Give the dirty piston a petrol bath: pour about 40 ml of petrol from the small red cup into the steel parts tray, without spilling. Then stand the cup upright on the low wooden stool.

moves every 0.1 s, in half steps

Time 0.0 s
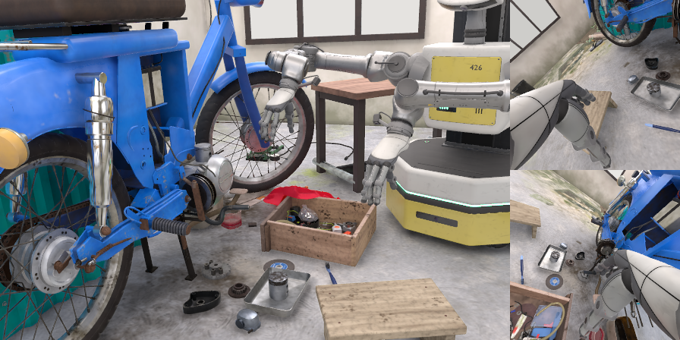C518 R512593626500600500432500427103t509490633i525612635m507613635r489613631e543542731 L569610530500600500568500573104t509510633i525388635m506387635r489387631e667550513

R502498501 L502498501
R502502501 L502504501
R502516501e499522497 L500518500e499520502
R501534498e497542496 L501536498e499540502
R501548498e497554496 L501548498e500552500
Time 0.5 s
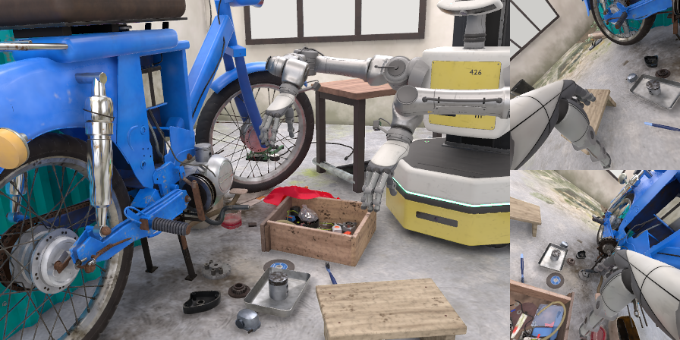C518 R512598626500600500432500427103t509490633i525612635m507613635r489613631e543546731 L569616530501600500568500573104t509510633i525388635m506387635r489387631e666554513

R500548500e498552499 L502546501e500550500
R502544501e498548499 L502542501e498546499
R502530501e498540499 L502530501e498538499
hold
L500500500
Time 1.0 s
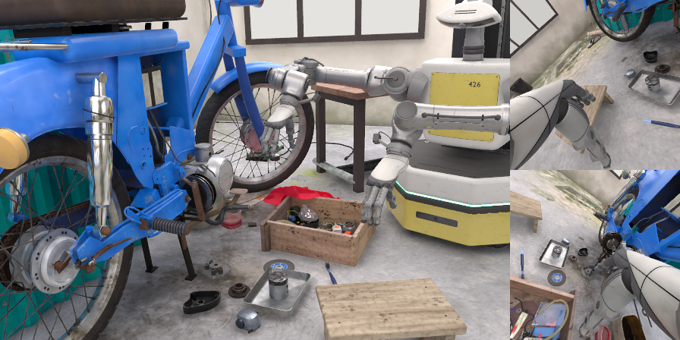C518 R512606626500600500432500427103t509490633i525612635m507613635r489613631e543555731 L570624530500600500568500574104t509510633i525388635m506387635r489387631e667564513

hold
hold
hold
R499502502500504500500t500502501i500498501m500498500r500498500 L510500498
R495508504498510499500t501505501i500495501m500495500r500495500 L521500495
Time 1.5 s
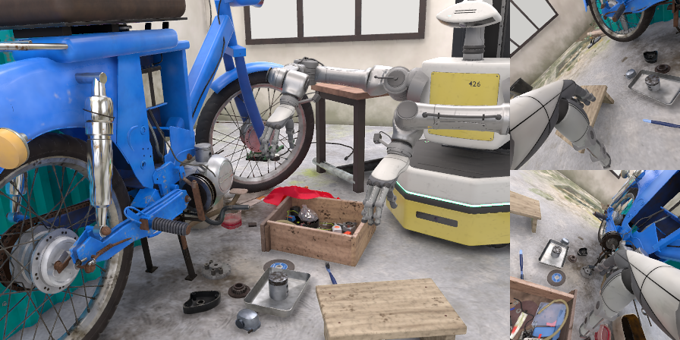C518 R512607626501600500431500428103t509491633i525611635m507612635r489612631e543555731 L571624529500600500568500573104t509510633i525388635m506387635r489387631e667564512

R493518510498518499500i500496500m500495500r500495500 L541498487
R487526516496526498500 L558498483
R484532518496532498500 L575498478
R481536519495536497500 L585500477
R481538519494538499500t500501500i500508498m500499500 L587498476
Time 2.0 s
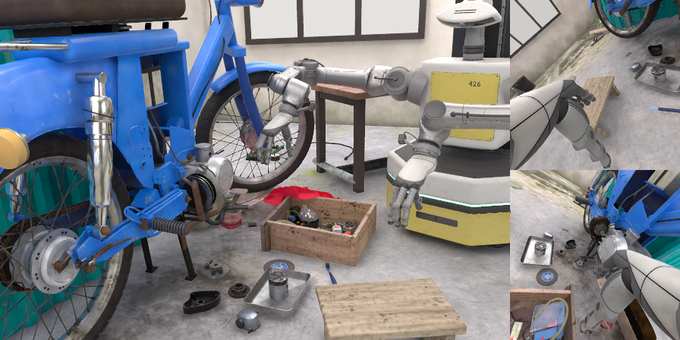C518 R508615630502600496415500448094t510495634i524604637m506608635r489608631e543556731 L587624524500600500568500573104t509510633i525388635m506387635r489387631e682562507

R480540521494538499500t500509501i500503499m500497500 L587498476
R482540522496538500500t500500499i500505499m500499500 L587498476
R482538522496536500500t500498499i500499499m500501500 L587500476
R483538520496536500500t499495499 L587500476
R483538520496538500500 L585498475
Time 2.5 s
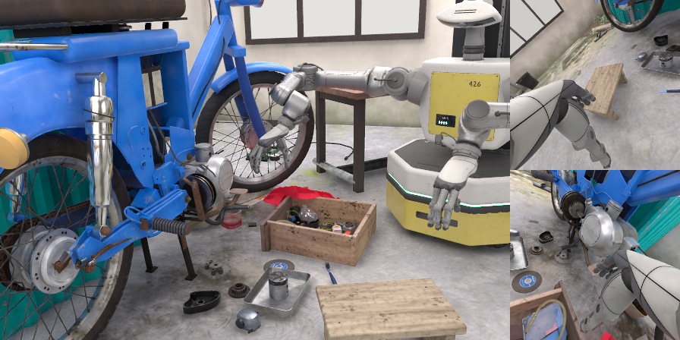C518 R503625635501599490402499479095t510495634i524607635m506607635r489608631e543561731 L610624518500600500568500573104t509510633i525388635m506387635r489387631e704560503

R483538520495538502500 L578498476
R482536522495538502500 L568498479
R482536522495538502500 L550500486
R483534520495538502500 L531500492
R483534520495536502500 L515498497
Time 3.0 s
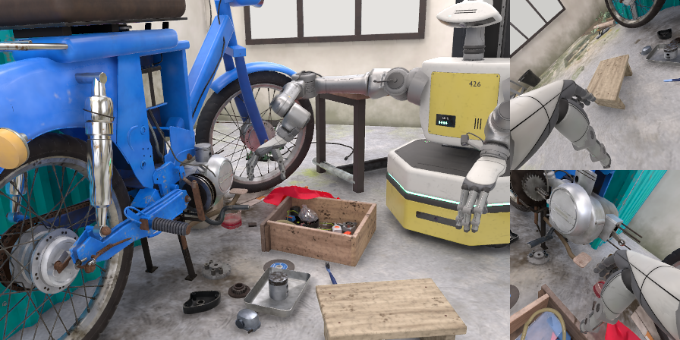C518 R498635641496599485401498513096t510495634i525607635m506607635r489608631e542568730 L623624514500600500568500573104t509510633i525388635m506387635r489387631e721557503

R482532522496536503500 L505498498
R482532522495538504500
R483532520495538504500
R484532518495538504500
R483532520495538504500
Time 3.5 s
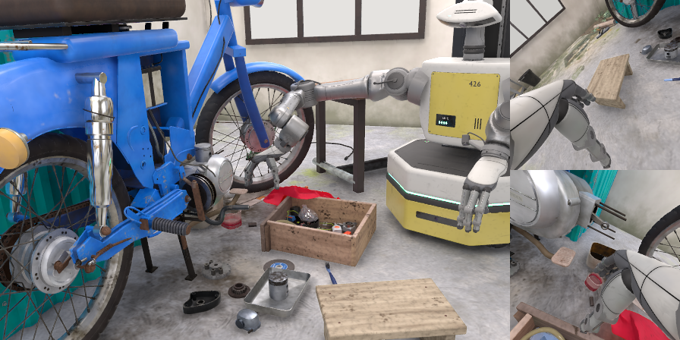C518 R493644646488598483411497545096t510495634i525607635m506607635r489608631e541577727 L623624514500600500568500574104t509510633i525388635m506387635r489387631e722557503

R483532520495538504500
R483532520495536504500
R483532520497536505500
R483532520497538505500
R484532518497538505500
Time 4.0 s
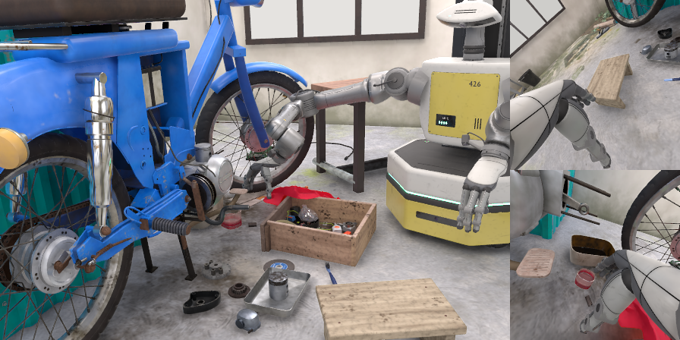C518 R488653651479596484431496572096t510495634i525607635m506607635r489608631e540586722 L623624514500600500568500574104t509510633i525388635m506387635r489387631e722557503

R483532520497538505500
R483536520498536508500
R484538518498536508500e493524471
R484538518498538508500e489512469
R483536520497538510500e488508467
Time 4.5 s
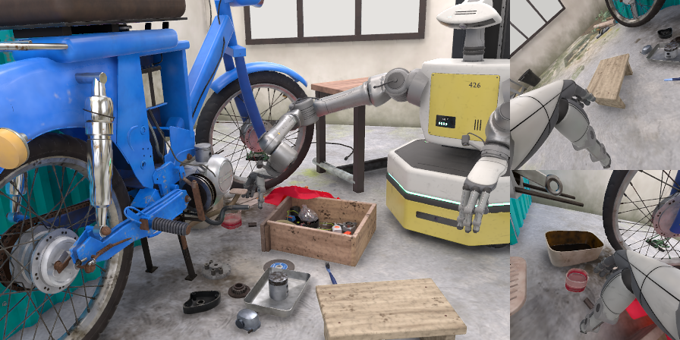C518 R483663657469595491459495591096t510495634i525607635m506607635r489608631e539593716 L623624514500600500568500574104t509510633i525388635m506387635r489387631e722557503

R484538518497538510500e492514464
R484538517498536508500e493518462
R483534516498534508500e491512461
R485530515501530507500e492508464
R490520511502522505500e493504471
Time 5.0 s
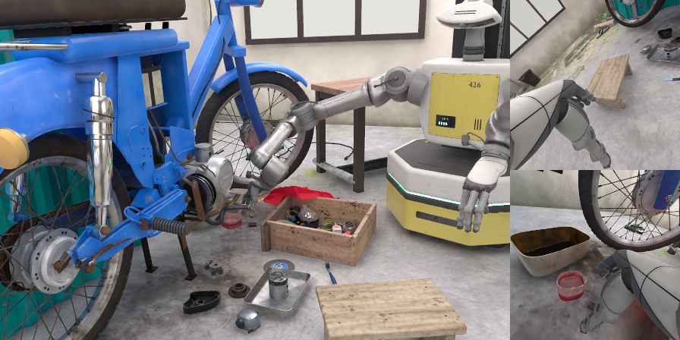C518 R478672661461592500488494599096t510495634i525607635m506607635r489608631e537596707 L623624514500600500568500574104t509510633i525388635m506387635r489387631e722557503

R495512506500512504500e494500481
R498504504499506502500
hold
R500498500500500500500
hold
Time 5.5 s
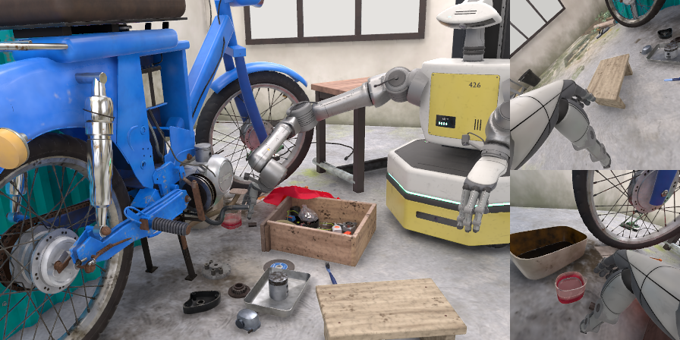C518 R478673662460591502492494599096t510495634i525607635m506607635r489608631e536596704 L623624514500600500568500574104t509510633i525388635m506387635r489387631e722557503

hold
R492502503499500502500
R482508509496500503500e498496499
R465520515491500504500e496490498
R451526524489498508500
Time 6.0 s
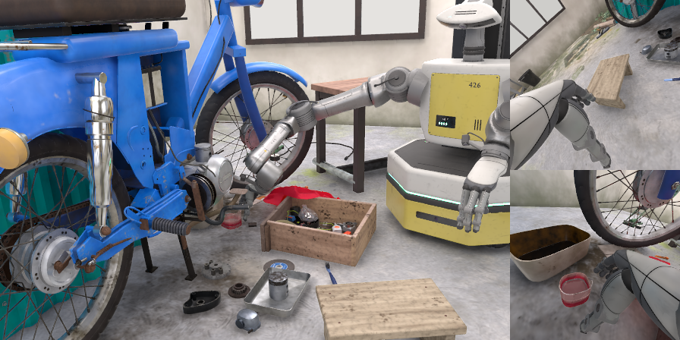C518 R472676664458591498492498600096t510495634i525607635m506607635r489608631e536595704 L623624514500600500568500574104t509510633i525388635m506387635r489387631e722557503

R447532524488498510500
R451532520489500508500
R460526511493500505500
R470520505
R479514500
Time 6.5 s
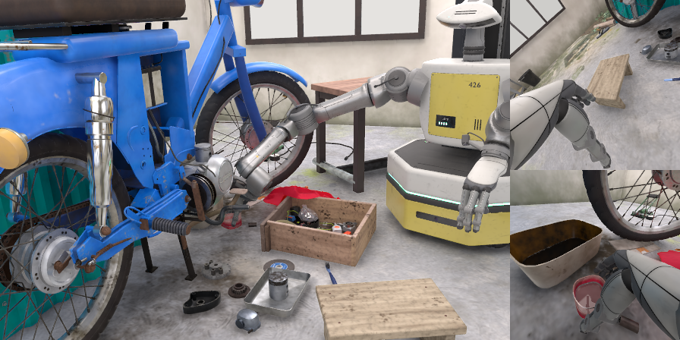C518 R462684667454588493491504600096t510495634i525607635m506607635r489608631e536598702 L623624514500600500568500574104t509510633i525388635m506387635r489387631e722557503

R489510499
R496502500
R498498499
hold
Rt501504500i500496500m500496500r500497500
Rt501505500i500494500m500495500r500495500
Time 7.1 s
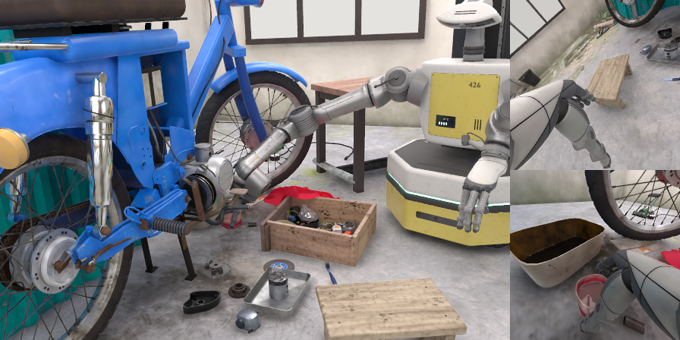C518 R461685667454588493491504600091t510497634i524604635m506605635r489606631e536599701 L623624514500600500568500573104t509510633i525388635m506387635r489387631e722557503

Rt501505500m500495500r500495500
Rt501505500i500495500m500495500r500495500
Rt501505500i500495500m500495500r500495500
Rt501505500i500494500m500495500r500495500
Rt501505500i500495500m500495500r500495500
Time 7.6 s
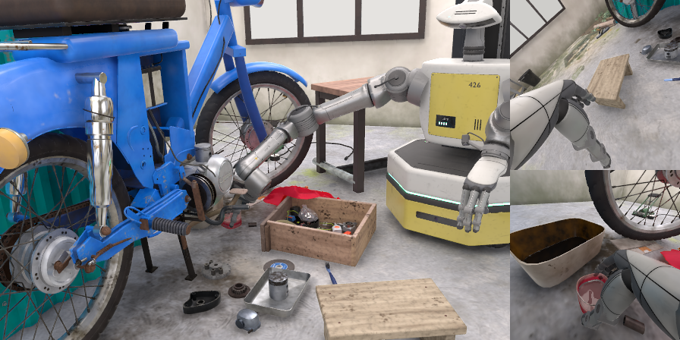C518 R461685667453588493491504600076t511504634i524596635m506598635r489598631e536599701 L623624514500600500568500574104t509510633i525388635m506387635r489387631e722557503

Rt500501500i500495500m500499500r500495500
Ri500495500r500495500
Rt500505500i500498500m500499500r500495500
Rt501511501i500497501m500498500
Rt501516500i500495500m500496500
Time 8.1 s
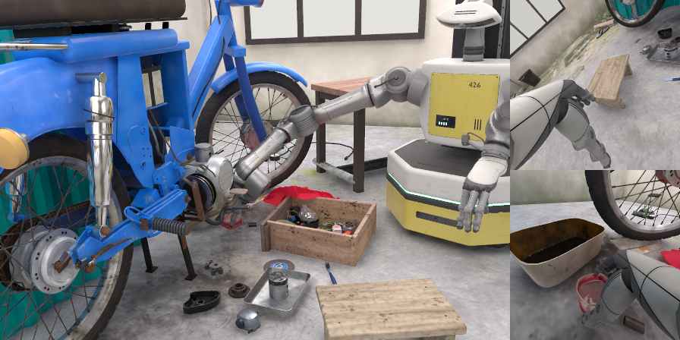C518 R461685667453588493491504600074t511506634i525594636m506598635r489591631e536599701 L623624514500600500568500574104t509510633i525388635m506387635r489387631e722557503

Rt501513500
Rt500512500i499493500
Rt500511500m500495500r500498500
Rt500511500
Rt500511500
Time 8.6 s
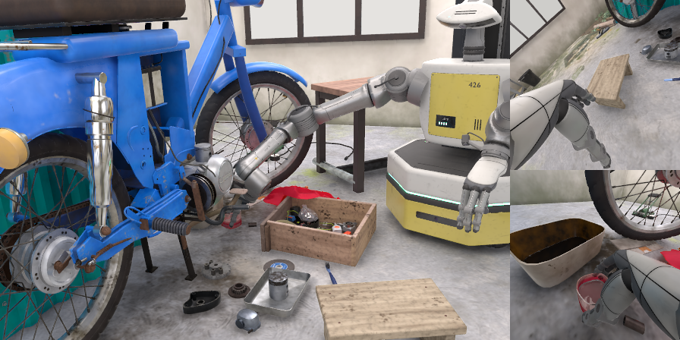C518 R461685667453588493491503600073t511507634i525594636m506598636r489591631e536599701 L623624514500600500568500574104t509510633i525388635m506387635r489387631e722557503

Rt500511500
Rt500512500
R500494500t500512500
Rt500512500
Rt500512500r500498500
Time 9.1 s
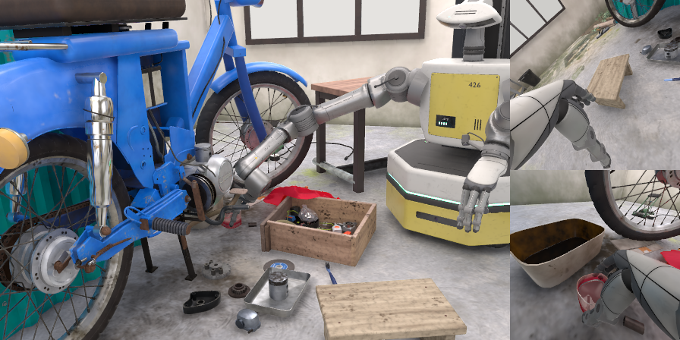C518 R461684667453588493491503600073t511507634i525594636m506598636r489591631e536599701 L623624514500600500568500574104t509510633i525388635m506387635r489387631e722557503

Rt500512500
Rt500512500
Rt500512500
R503492499t500512500
R505486496t500512500
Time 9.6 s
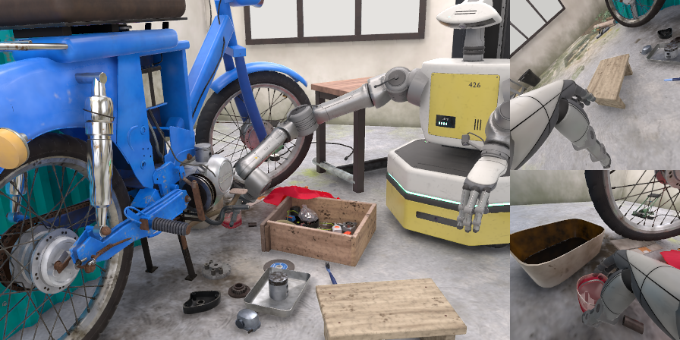C518 R461684667453588493491504600073t511507634i525594636m506598636r489591631e536599701 L623624514500600500568500574104t509510633i525388635m506387635r489387631e722557503

R510472489500496500500t500512500
R518458482500490500500t500512500
R528442472500482500500t500512500
R536436462500476500500t500512500
R546434452500470500500t500512500
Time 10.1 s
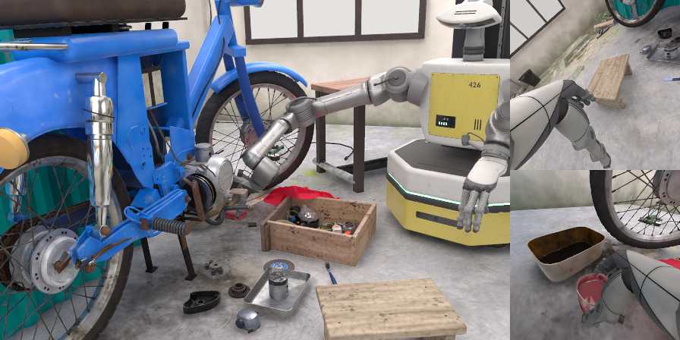C518 R467672660455588486477503597073t511507634i525594636m506598636r489591631e535592707 L623624514500600500568500574104t509510633i525388635m506387635r489387631e722557503

R551436441498466499500t499512500
R556440432498464499500t499512500
R560442425500462500500t499512500
R563448423500460500500t499512500
R564452421500460500500t499512500
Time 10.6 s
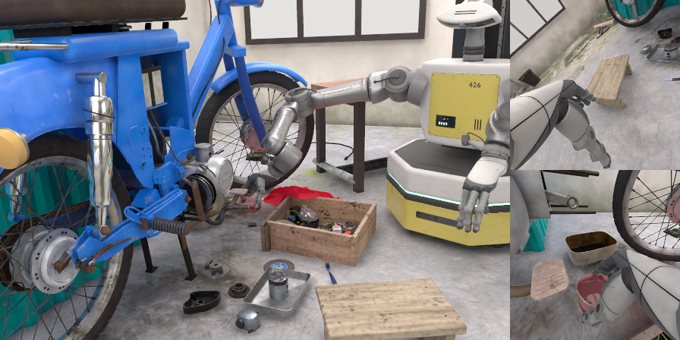C518 R483658641462588472447503585073t511506634i525594636m506597636r489590631e535583711 L623624514500600500568500574104t509510633i525388635m506387635r489387631e722557503

R563460418500460500500t499512500
R567468415498460499500t499512500
R568476414498460499500t499512500e495510475
R566480413500462500500t499512500e494516472
R559486409501462498500t499512500
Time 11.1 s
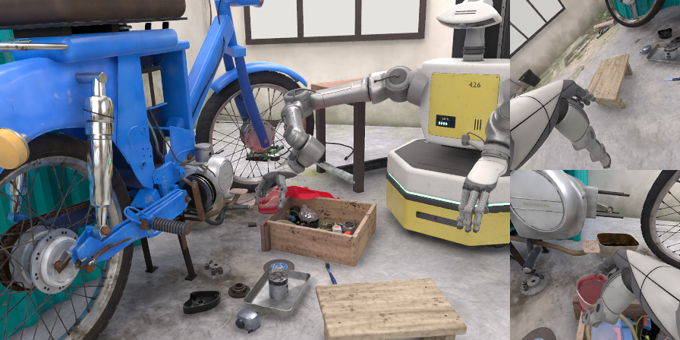C518 R500651618473588461421503561073t511506634i525594636m506597636r489590631e533583706 L623624514500600500568500574104t509510633i525388635m506387635r489387631e722557503

R551492407501460498500t499512500
R536504401501460498500t499512500
R521512396504460497500t499512500
R509518392504460497500t499512500
R504518389505460498500t499512500
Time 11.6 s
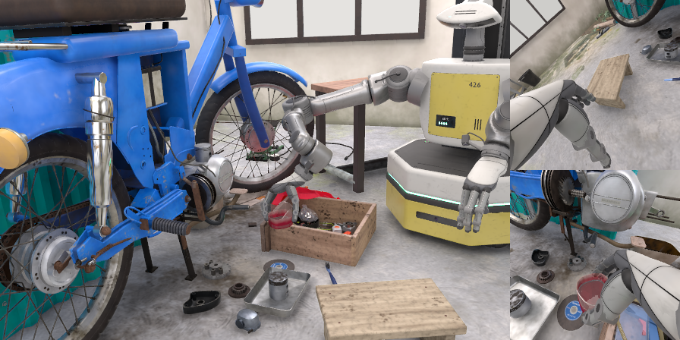C518 R507654592490590458405504530073t511506634i525594636m506597636r489590631e531587691 L623624514500600500568500574104t509510633i525388635m506387635r489387631e722557503

R502520388505462498500t499512500
R500520387504462500500t499512500
R501520394504464500500t499512500
R500518405504468500500t499512500r501499500
R500512430502476501500t499512500
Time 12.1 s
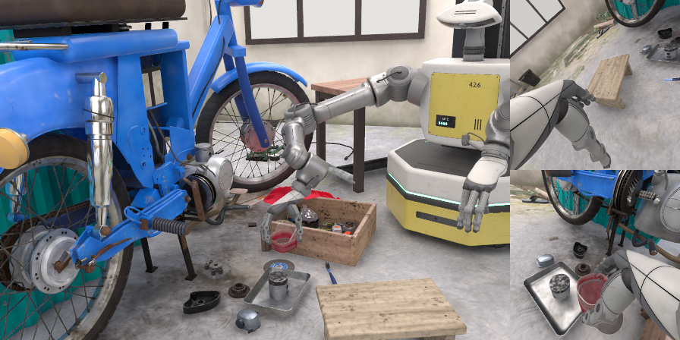C518 R508660565504592462400504499073t511506634i525594636m506597636r489591631e532591671 L623624514500600500568500574104t509510633i525388635m506387635r489387631e722557503

R499506454500484500500t499512500
R500502479t499512500
R498500495t499512500
Rt499512500
Rt499512500
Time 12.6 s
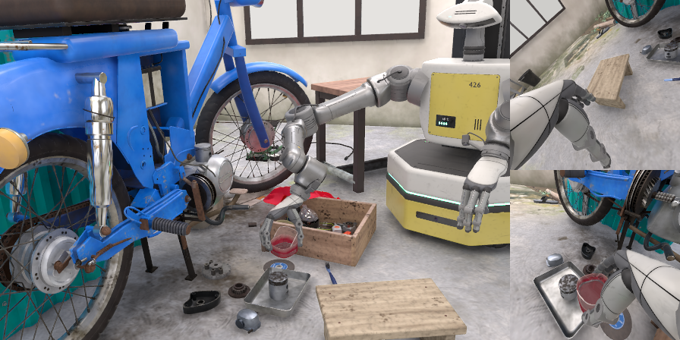C518 R508660561506592462400504494073t511506634i525594636m506597636r489591631e532592667 L623624514500600500568500574104t509510633i525388635m506387635r489387631e722557503

Rt499512500
Rt499512500
Rt499512500
R499498502t499512500
Rt499512500
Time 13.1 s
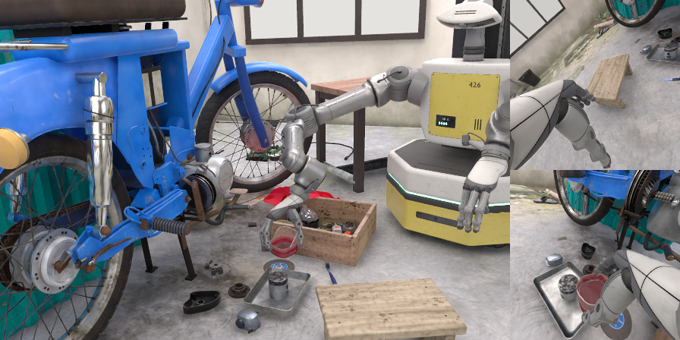C518 R508661561506592462400504495073t511506634i525594636m506597636r489591631e532592667 L623624514500600500568500574104t509510633i525388635m506387635r489387631e722557503

Rt499512500
Rt499512500
Rt499512500
Rt498512500
R500502500502500501500t498512500
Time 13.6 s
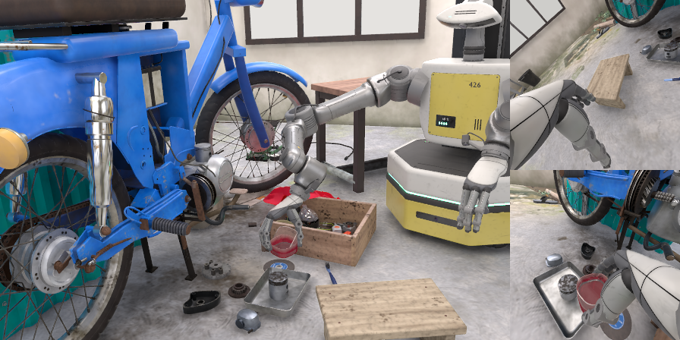C518 R508661561506592462400504495073t511506634i525594636m506597636r489591631e532592667 L623624514500600500568500573104t509510633i525388635m506387635r489387631e722557503

R500508500506498501500t498512500
R501518498515498501500t498512500
R502528496521498502500t498512500
R501538494528498503500t498512500
R501542494529498504500t498512500
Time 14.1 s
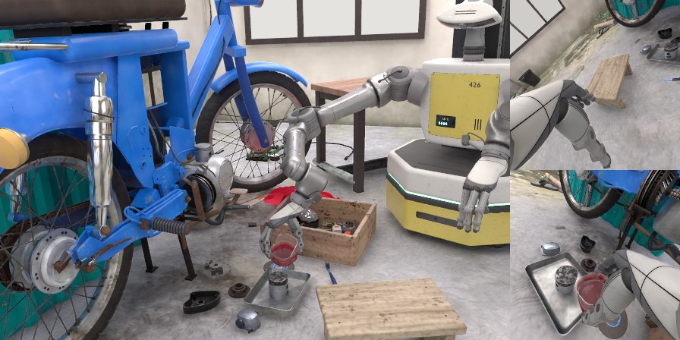C518 R508668561505598479400503494073t511506634i525594636m506597636r489591631e534593660 L623624514500600500568500574104t509510633i525388635m506387635r489387631e722557503

R501538494529498504500t498512500
R500530496525496504500t498512500
R498518495523496503500t498512500
R500508496519496503500t498512500
R501500494517494502500t498512500
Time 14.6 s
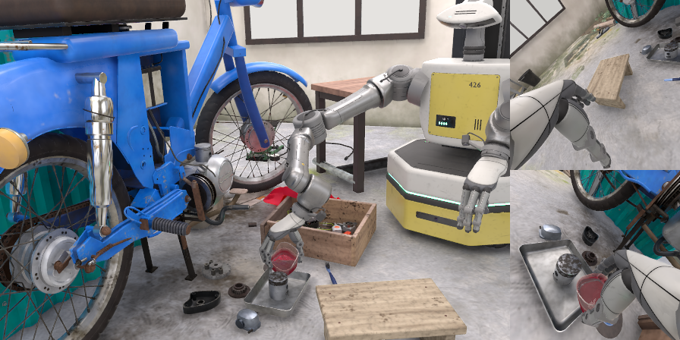C518 R508674561503600499400502491073t511506634i525594636m506597636r489591631e538594647 L623624514500600500568500574104t509510633i525388635m506387635r489387631e722557503

R499500497516494504500t498512500
R500498496516496504500t498512500
R500496496514496503500t498512500
R500498496514494503500t498512500
R498498495516494504500t498512500
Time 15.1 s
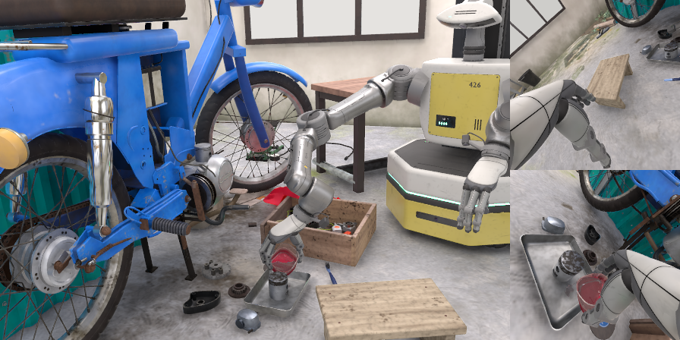C518 R508675560500599513401502486073t511506634i525594636m506597636r489591631e540592640 L623624514500600500568500574104t509510633i525388635m506387635r489387631e722557503

R498498495516496504500t498512500
R501498494514496503500t498512500
R500500496514494503500t498512500
R501500494516494504500t498512500
R500500496518494505500t498512500r500498500
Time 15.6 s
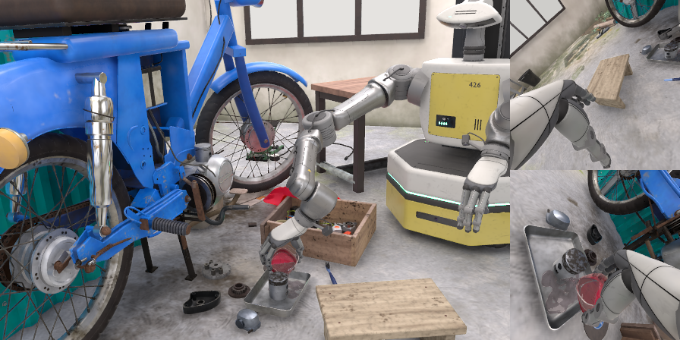C518 R507675559496596527402501482072t511507634i525594636m506597636r489591631e544592632 L623624514500600500568500574104t509510633i525388635m506387635r489387631e722557503

R501500494516494504500t498512499
R501500494516494504500t498511499
R501500494515494506500t498511500
R501500494517494507500t498512500
R500500496517494507500t498512500
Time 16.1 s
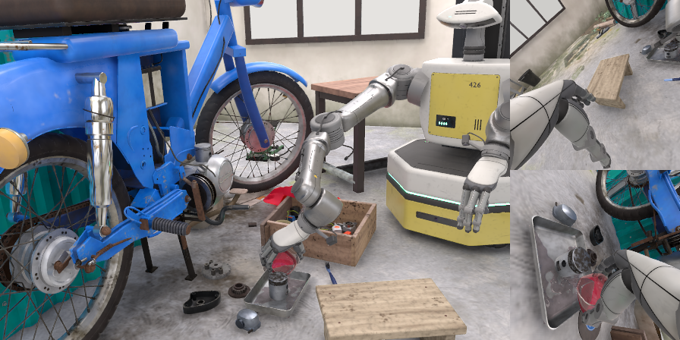C518 R507675558491591541403500477072t511507634i525593636m506597636r489590631e550592623 L623624514500600500568500574104t509510633i525388635m506387635r489387631e722557503

R504500493516494504500t498512500r500499500
R503500495515494506500t498511500
R502500496512496504500t498512500
R501500498507498504500t498511500
Rt498512500
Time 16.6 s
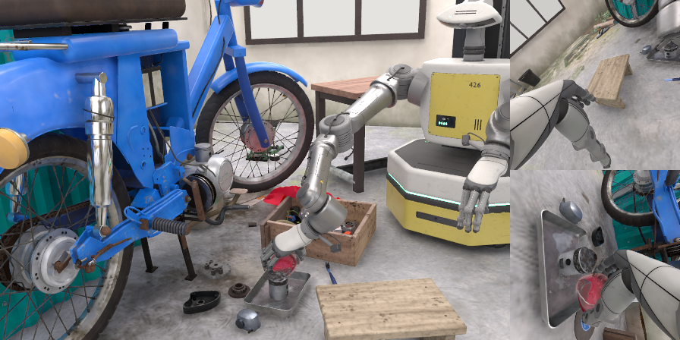C518 R507676557486586550404500474072t511507634i525593636m506597636r489590631e556592616 L623624514500600500568500573104t509510633i525388635m506387635r489387631e722557503

Rt498512500r500498500
R499498502498500499500t498512500
R500496504493502496500t498511500e488492510
R499492506485504494500t498511500
R498488508477506492500t498511500
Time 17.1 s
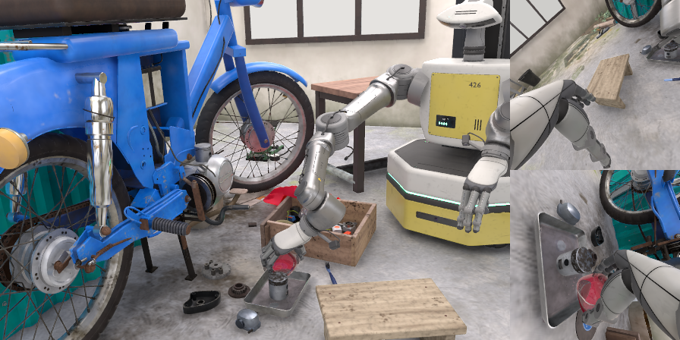C518 R507675558489589544403500475072t511507634i525593636m506597636r489590632e553591619 L623624514500600500568500574104t509510633i525388635m506387635r489387631e722557503

R498488512471506491500t498511500
R498488512469506490500t498511500
R498490512469508490500t498511500
R499490511469508490500t497511500
R499490511472508492500t497511500
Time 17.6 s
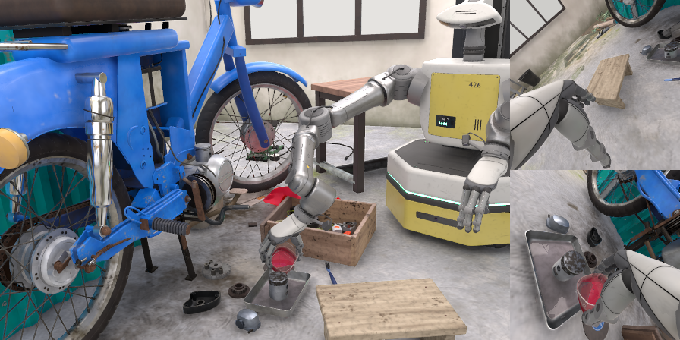C518 R507673560498598519402501481072t511507634i525593636m506597636r489590632e542588634 L623624514500600500568500574104t509510633i525388635m506387635r489387631e722557503

R500492509478506495500t497511499
R500494504486502497500t497511499
Rt497511500
Rt497511500
Rt497511500
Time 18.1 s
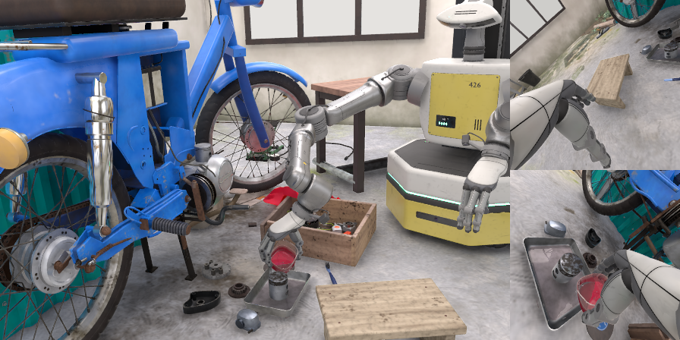C518 R507672560500599510402501482072t511507634i525593636m506597636r489590632e539588641 L623624514500600500568500574104t509510633i525388635m506387635r489387631e722557503

Rt497511500
Rt497511500
Rt497511500r501499500
Rt497512500
Rt497512500
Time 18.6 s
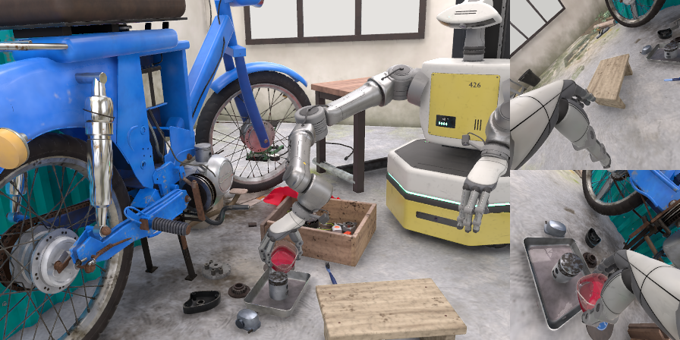C518 R507672560500599511402502482072t511507634i525593636m506597636r489591632e539588641 L623624514500600500568500573104t509510633i525388635m506387635r489387631e722557503

Rt497511499r500498500
Rt497511499
Rt497511499
Rt497511500
Rt497511500
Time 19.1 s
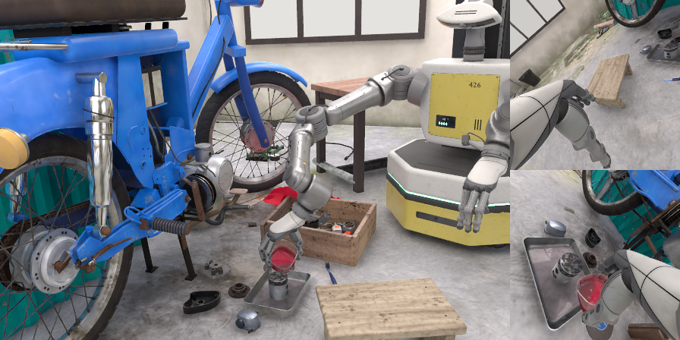C518 R507672560500599511402502482072t511507634i525593636m506597636r489590632e539588641 L623624514500600500568500573104t509510633i525388635m506387635r489387631e722557503

Rt497511500
Rt497511500
Rt497511500
Rt497511500
Rt497511500
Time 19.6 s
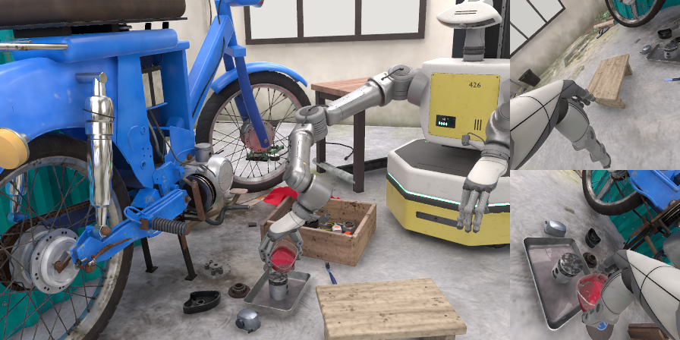C518 R507672560500599511402502482072t511507634i525593636m506597636r489590632e539588641 L623624514500600500568500573104t509510633i525388635m506387635r489387631e722557503

Rt496511500
Rt496511500
Rt496511499
Rt496511499
Rt496511499m501496500
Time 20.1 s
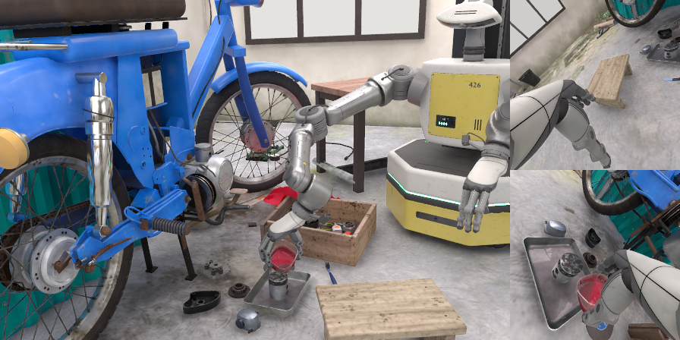C518 R507672560500599511402502482072t511507634i525593636m506597636r489590632e539588641 L623624514500600500568500573104t509510633i525388635m506387635r489387631e722557503

Rt496511500
Rt496511500
Rt496511500
Rt496511500
Rt496511499
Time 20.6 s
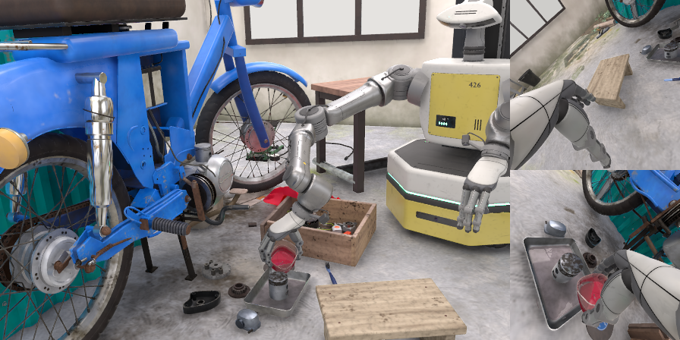C518 R507672560500599511402502482072t511507634i525593636m507597636r489590632e539588641 L623624514500600500568500573104t509510633i525388635m506387635r489387631e722557503

Rt496511499
R502496501496502498500t496511499
R501492503492502498500t496511500
R500484504484502496500t496511500
R499474506476502494500t496511500
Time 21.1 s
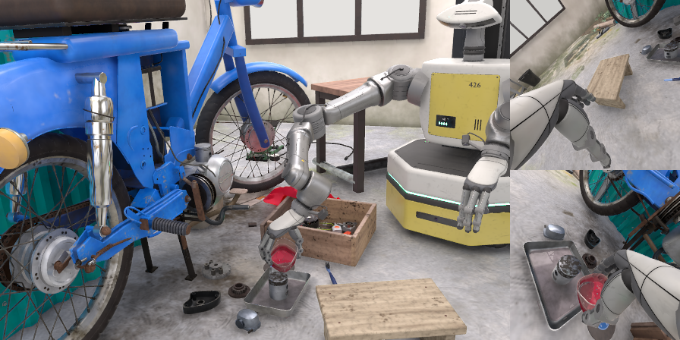C518 R507671560502600503401502484072t511507634i525593636m507597636r489590632e537588644 L623624514500600500568500573104t509510633i525388635m506387635r489387631e722557503

R501468507468502492500t496511500
R501466507465502493500t496511500
R502464505463504492500t496511500
R504464502463504492500t496511499m499496499
R515464490468502492500t496511499
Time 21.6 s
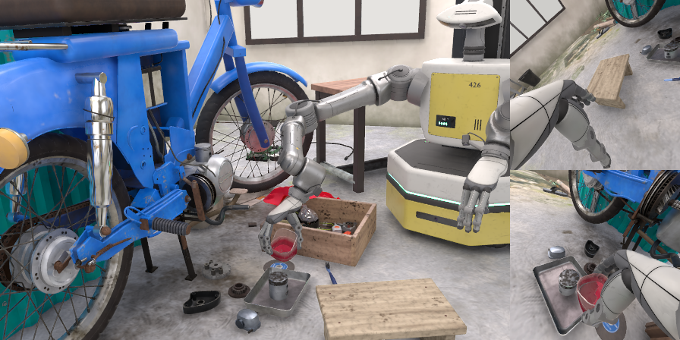C518 R508662560507596472401503485072t511507634i525593636m507597636r489590632e532587660 L623624514500600500568500574104t509510633i525388635m506387635r489387631e722557503

R527464469475498496500t496511499
R543464448481494497500t496511500
R554464431488492498500t496511500e511510458
R561462422492492498500t496511500
R562462420495492497500t496511499
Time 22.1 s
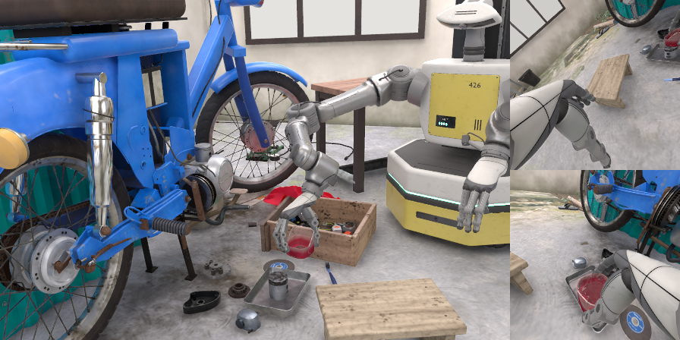C518 R521653544512591461402504480072t511507634i525593636m506597635r489590632e533587656 L623624514500600500568500573104t509510633i525388635m506387635r489387631e722557503

R563460418494492499500t496511499
R564462421494492499500t496511499
R564464421494492499500t496511500
R562464420492492498500t496511500
R563468418494492499500t496511500
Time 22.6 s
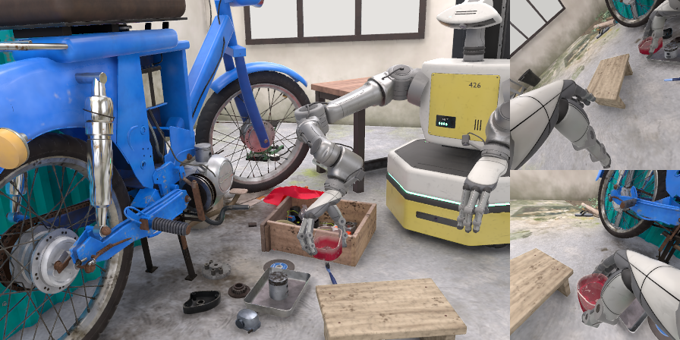C518 R537644523516589457404504473072t511507634i525593636m506597635r489590632e539586639 L623624514500600500568500574104t509510633i525388635m506387635r489387631e722557503

R564474416494492499500t496511500
R565484415496490498500t496511500m501497500
R565490415498490499500t496511499
R565494415499492502500t496511499e563504418
R567496415499492502500t496511499e570508422
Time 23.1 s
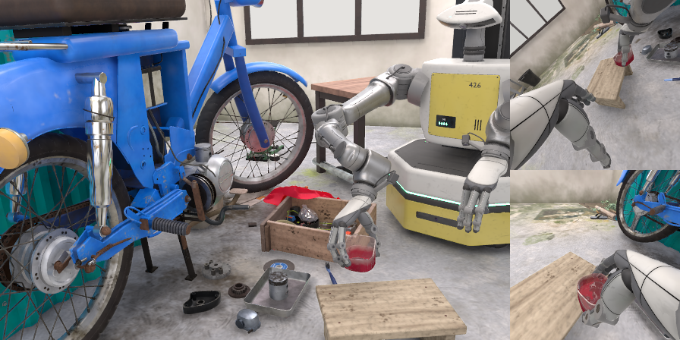C518 R554641500520588458407504465071t511507634i525593636m507597635r489590632e551585619 L623624514500600500568500574104t509510633i525388635m506387635r489387631e722557503

R565498415497492501500t496511500r501498500
R563498418498492499500t496511500m500496500
R556506428499494502500t495511500
R541516447499496502500t496511500
R524526467497498501500t496511500
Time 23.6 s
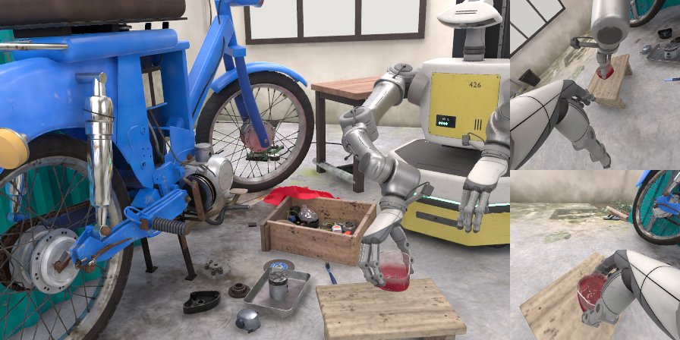C518 R568643482523588459409504459072t511507634i525593636m507597636r489590632e570584601 L623624514500600500568500574104t509510633i525388635m506387635r489387631e722557503

R509534487t496511500
R501532498t496511499
R499524502t496511499
R499512502t496511499
R500506500t496511500
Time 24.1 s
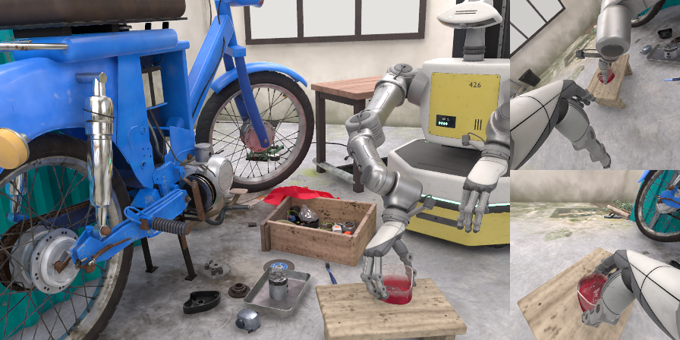C518 R568650481523588458409504459071t511507634i525593636m507597636r489590632e575587599 L623624514500600500568500574104t509510633i525388635m506387635r489387631e722557503

R499502502t496511500
R499500502t496511500
Rt496511500
Rt496512500
Rt496512500
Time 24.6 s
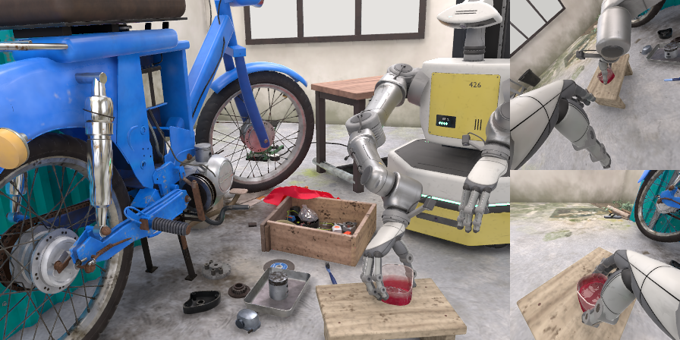C518 R568650481522588458409504459072t511507634i525593636m507597636r489590632e575587599 L623624514500600500568500574104t509510633i525388635m506387635r489387631e722557503

Rt496512499
Rt496512499
Rt496512499
Rt496511500
Rt496511500
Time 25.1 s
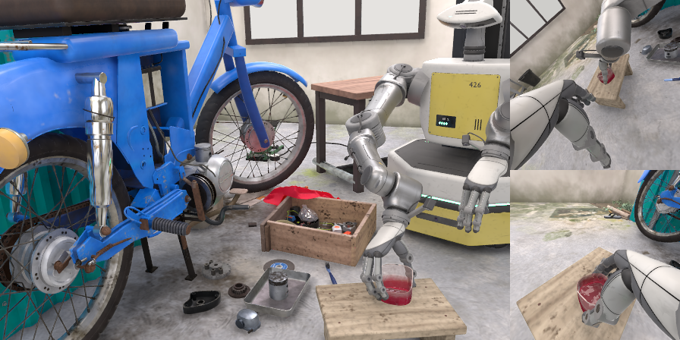C518 R568650481522588458409504459072t511507634i525592636m507597636r489590632e575587599 L623624514500600500568500573104t509510633i525388635m506387635r489387631e722557503

Rt496511500
Rt496512500
Rt496512500
Rt496512500
Rt496512499
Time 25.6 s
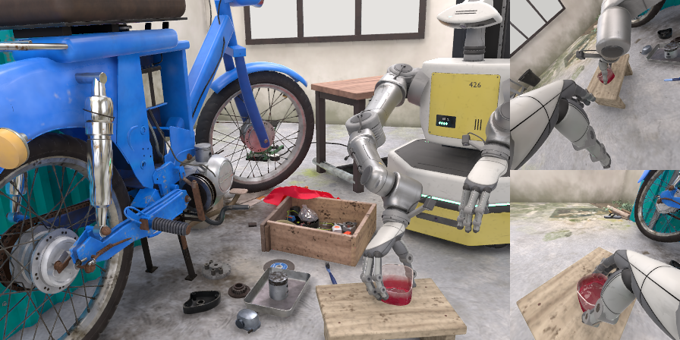C518 R568650481522588458409504459072t511507634i525593636m507597636r489590632e575587599 L623624514500600500568500573104t509510633i525388635m506387635r489387631e722557503

Rt496512499
Rt496512499
Rt496511500
Rt496511500
Rt496511500
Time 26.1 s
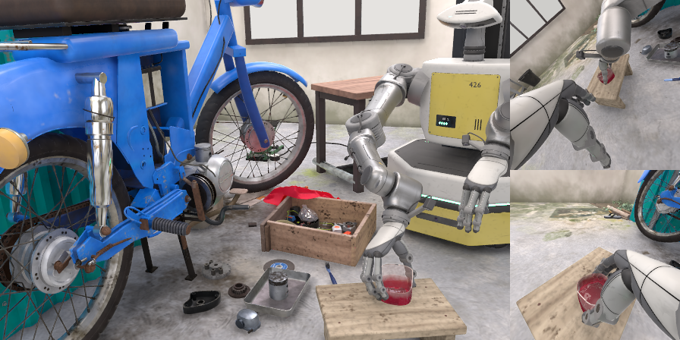C518 R568650481522588458409504459072t511507634i525592636m507597636r489590632e575587599 L623624514500600500568500573104t509510633i525388635m506387635r489387631e722557503

Rt496512500
Rt496512500
Rt497512500
Rt497512499m499497500
Rt497512499
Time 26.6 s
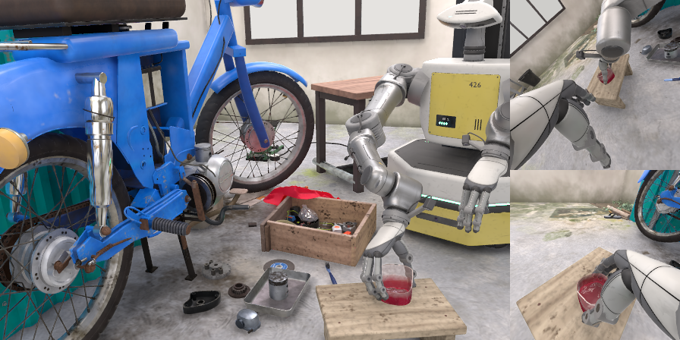C518 R568650481522588458409504459071t511507634i525593636m507597636r489590632e575587599 L623624514500600500568500574104t509510633i525388635m506387635r489387631e722557503

Rt497511500
Rt497511500i500495500
Rt497511500m500497500
Rt497512500
Rt497511500
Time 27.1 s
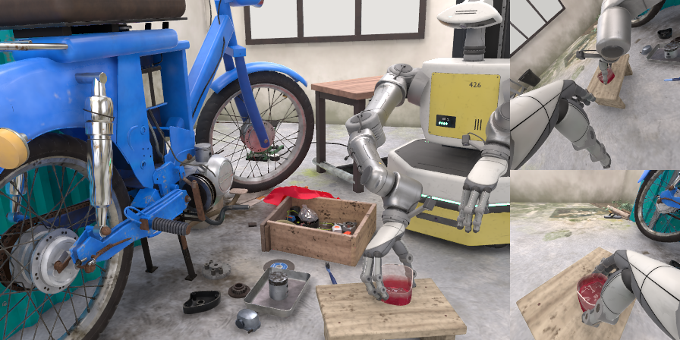C518 R568650481522588458409504459071t511507634i525592636m506597636r490590632e575587599 L623624514500600500568500573104t509510633i525388635m506387635r489387631e722557503

Rt497511500
Rt497511500i499495500
Rt497512500
Rt497512500
Rt497512499
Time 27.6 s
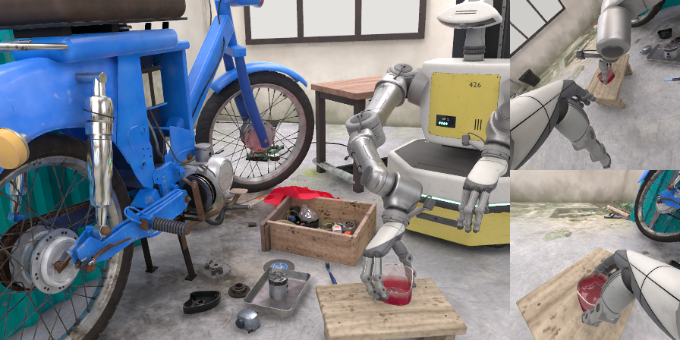C518 R568650481522588458409504459071t511507634i525592636m506597636r490590632e575587599 L623624514500600500568500573104t509510633i525388635m506387635r489387631e722557503

Rt497511499
Rt497511500
Rt497511500r500498500
Rt497511500
Rt497511500
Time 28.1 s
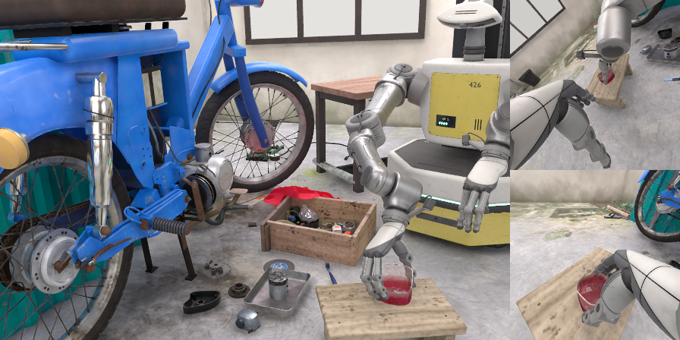C518 R568650481522588458409504459071t511507634i525592636m506597636r489590632e575587599 L623624514500600500568500573104t509510633i525388635m506387635r489387631e722557503

R502500501t497511500
R502502501t498509500i499496500r500499500
Rt499503500i500498500m500499500
R499502502t500499500i500501500m500501500r500501500
hold
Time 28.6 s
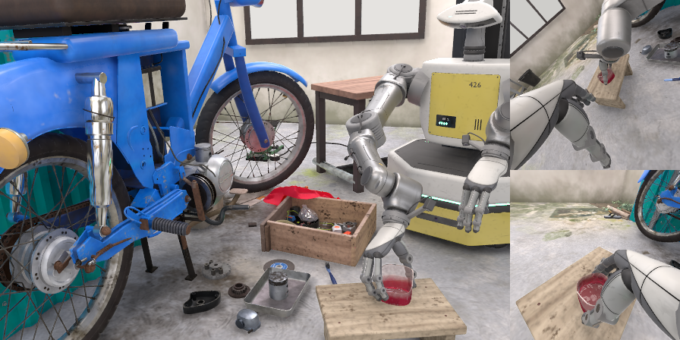C518 R568651481522588458409504459074t511505634i526593636m506597636r489591632e575587599 L623624514500600500568500573104t509510633i525388635m506387635r489387631e722557503

Ri500501500m500501500r500501500
Rt500499500i500501500m500502500r500502500
Rt500497500i500503500m500503500r500503500
Rt499494500i500508500m500506500r500510500
Rt499491500i499511500m500509500r500518499
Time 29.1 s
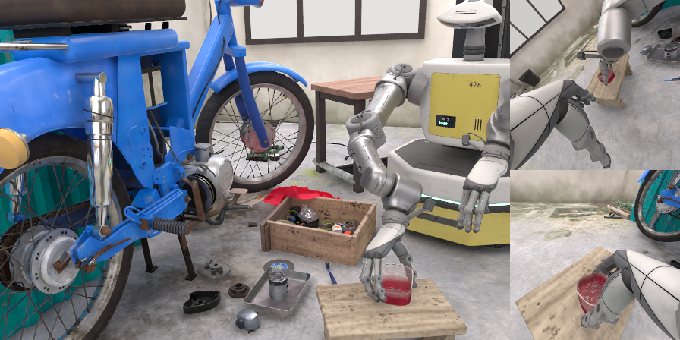C518 R568651481522588458409504459084t510501634i526599636m506602636r490597632e575588599 L623624514500600500568500574104t509510633i525388635m506387635r489387631e722557503

Rt499491500i499511500m500509500r499518498
Rm500505500r499516498
Rr499504500
R501496503r500497501
R500484504
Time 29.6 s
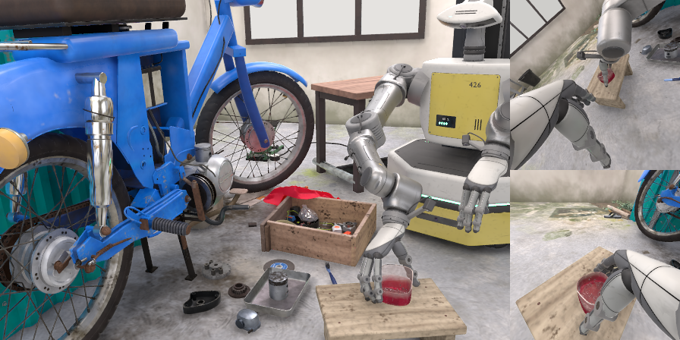C518 R568651482523588458409504459099t509493634i525608636m506609636r489611631e575588599 L623624514500600500568500574104t509510633i525388635m506387635r489387631e722557503

R495470509
R492450516
R488436523
R485420528
R483414532
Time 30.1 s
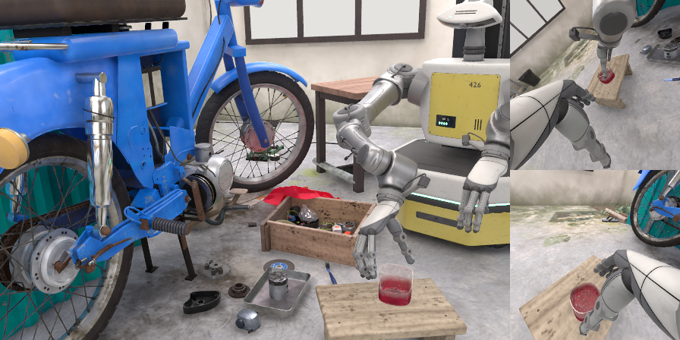C518 R565636487522588458409503459099t509493634i525608636m506609636r489610631e566582604 L623624514500600500568500573104t509510633i525388635m506387635r489387631e722557503

R485426528e461478527
R489444521e475484518
R493470512
R497484505
hold
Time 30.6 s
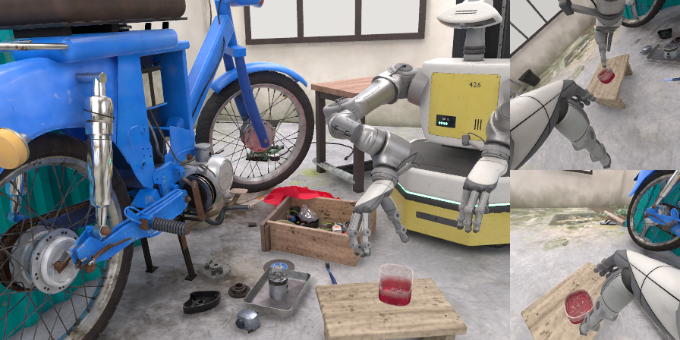C518 R563627490522588458409504459099t509493634i525608636m506609636r489610631e559577608 L623624514500600500568500573104t509510633i525388635m506387635r489387631e722557503

hold
hold
hold
hold
hold
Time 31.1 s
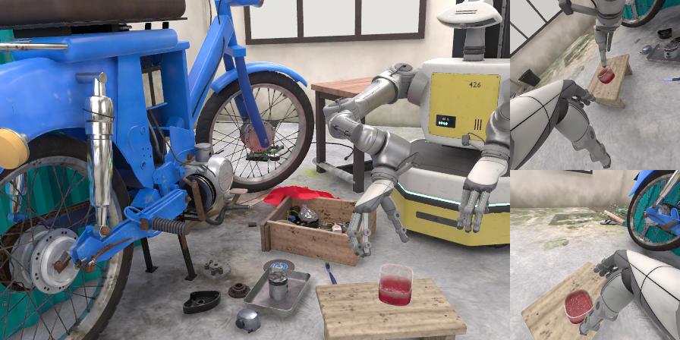C518 R563627490522588458409504459099t509493634i525608636m506609636r489610631e559577608 L623624514500600500568500573104t509510633i525388635m506387635r489387631e722557503

hold
hold
hold
hold
hold
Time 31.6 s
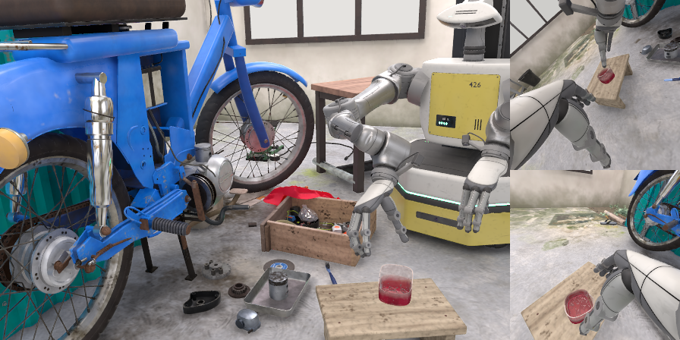C518 R563627490522588458409504459099t509493634i525608636m506609636r489610631e559577608 L623624514500600500568500573104t509510633i525388635m506387635r489387631e722557503

hold
hold
hold
hold
hold
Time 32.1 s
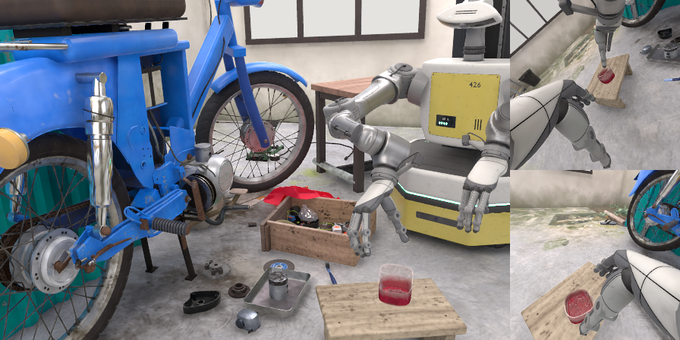C518 R563627490523588458409504459099t509493634i525608636m506609636r489610631e559577608 L623624514500600500568500573104t509510633i525388635m506387635r489387631e722557503

hold
hold
hold
hold
hold
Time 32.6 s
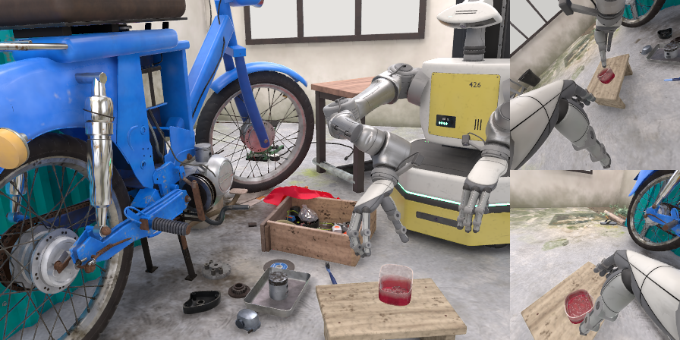C518 R563627490523588458409504459099t509493634i525608636m506609636r489610631e559577608 L623624514500600500568500573104t509510633i525388635m506387635r489387631e722557503

done
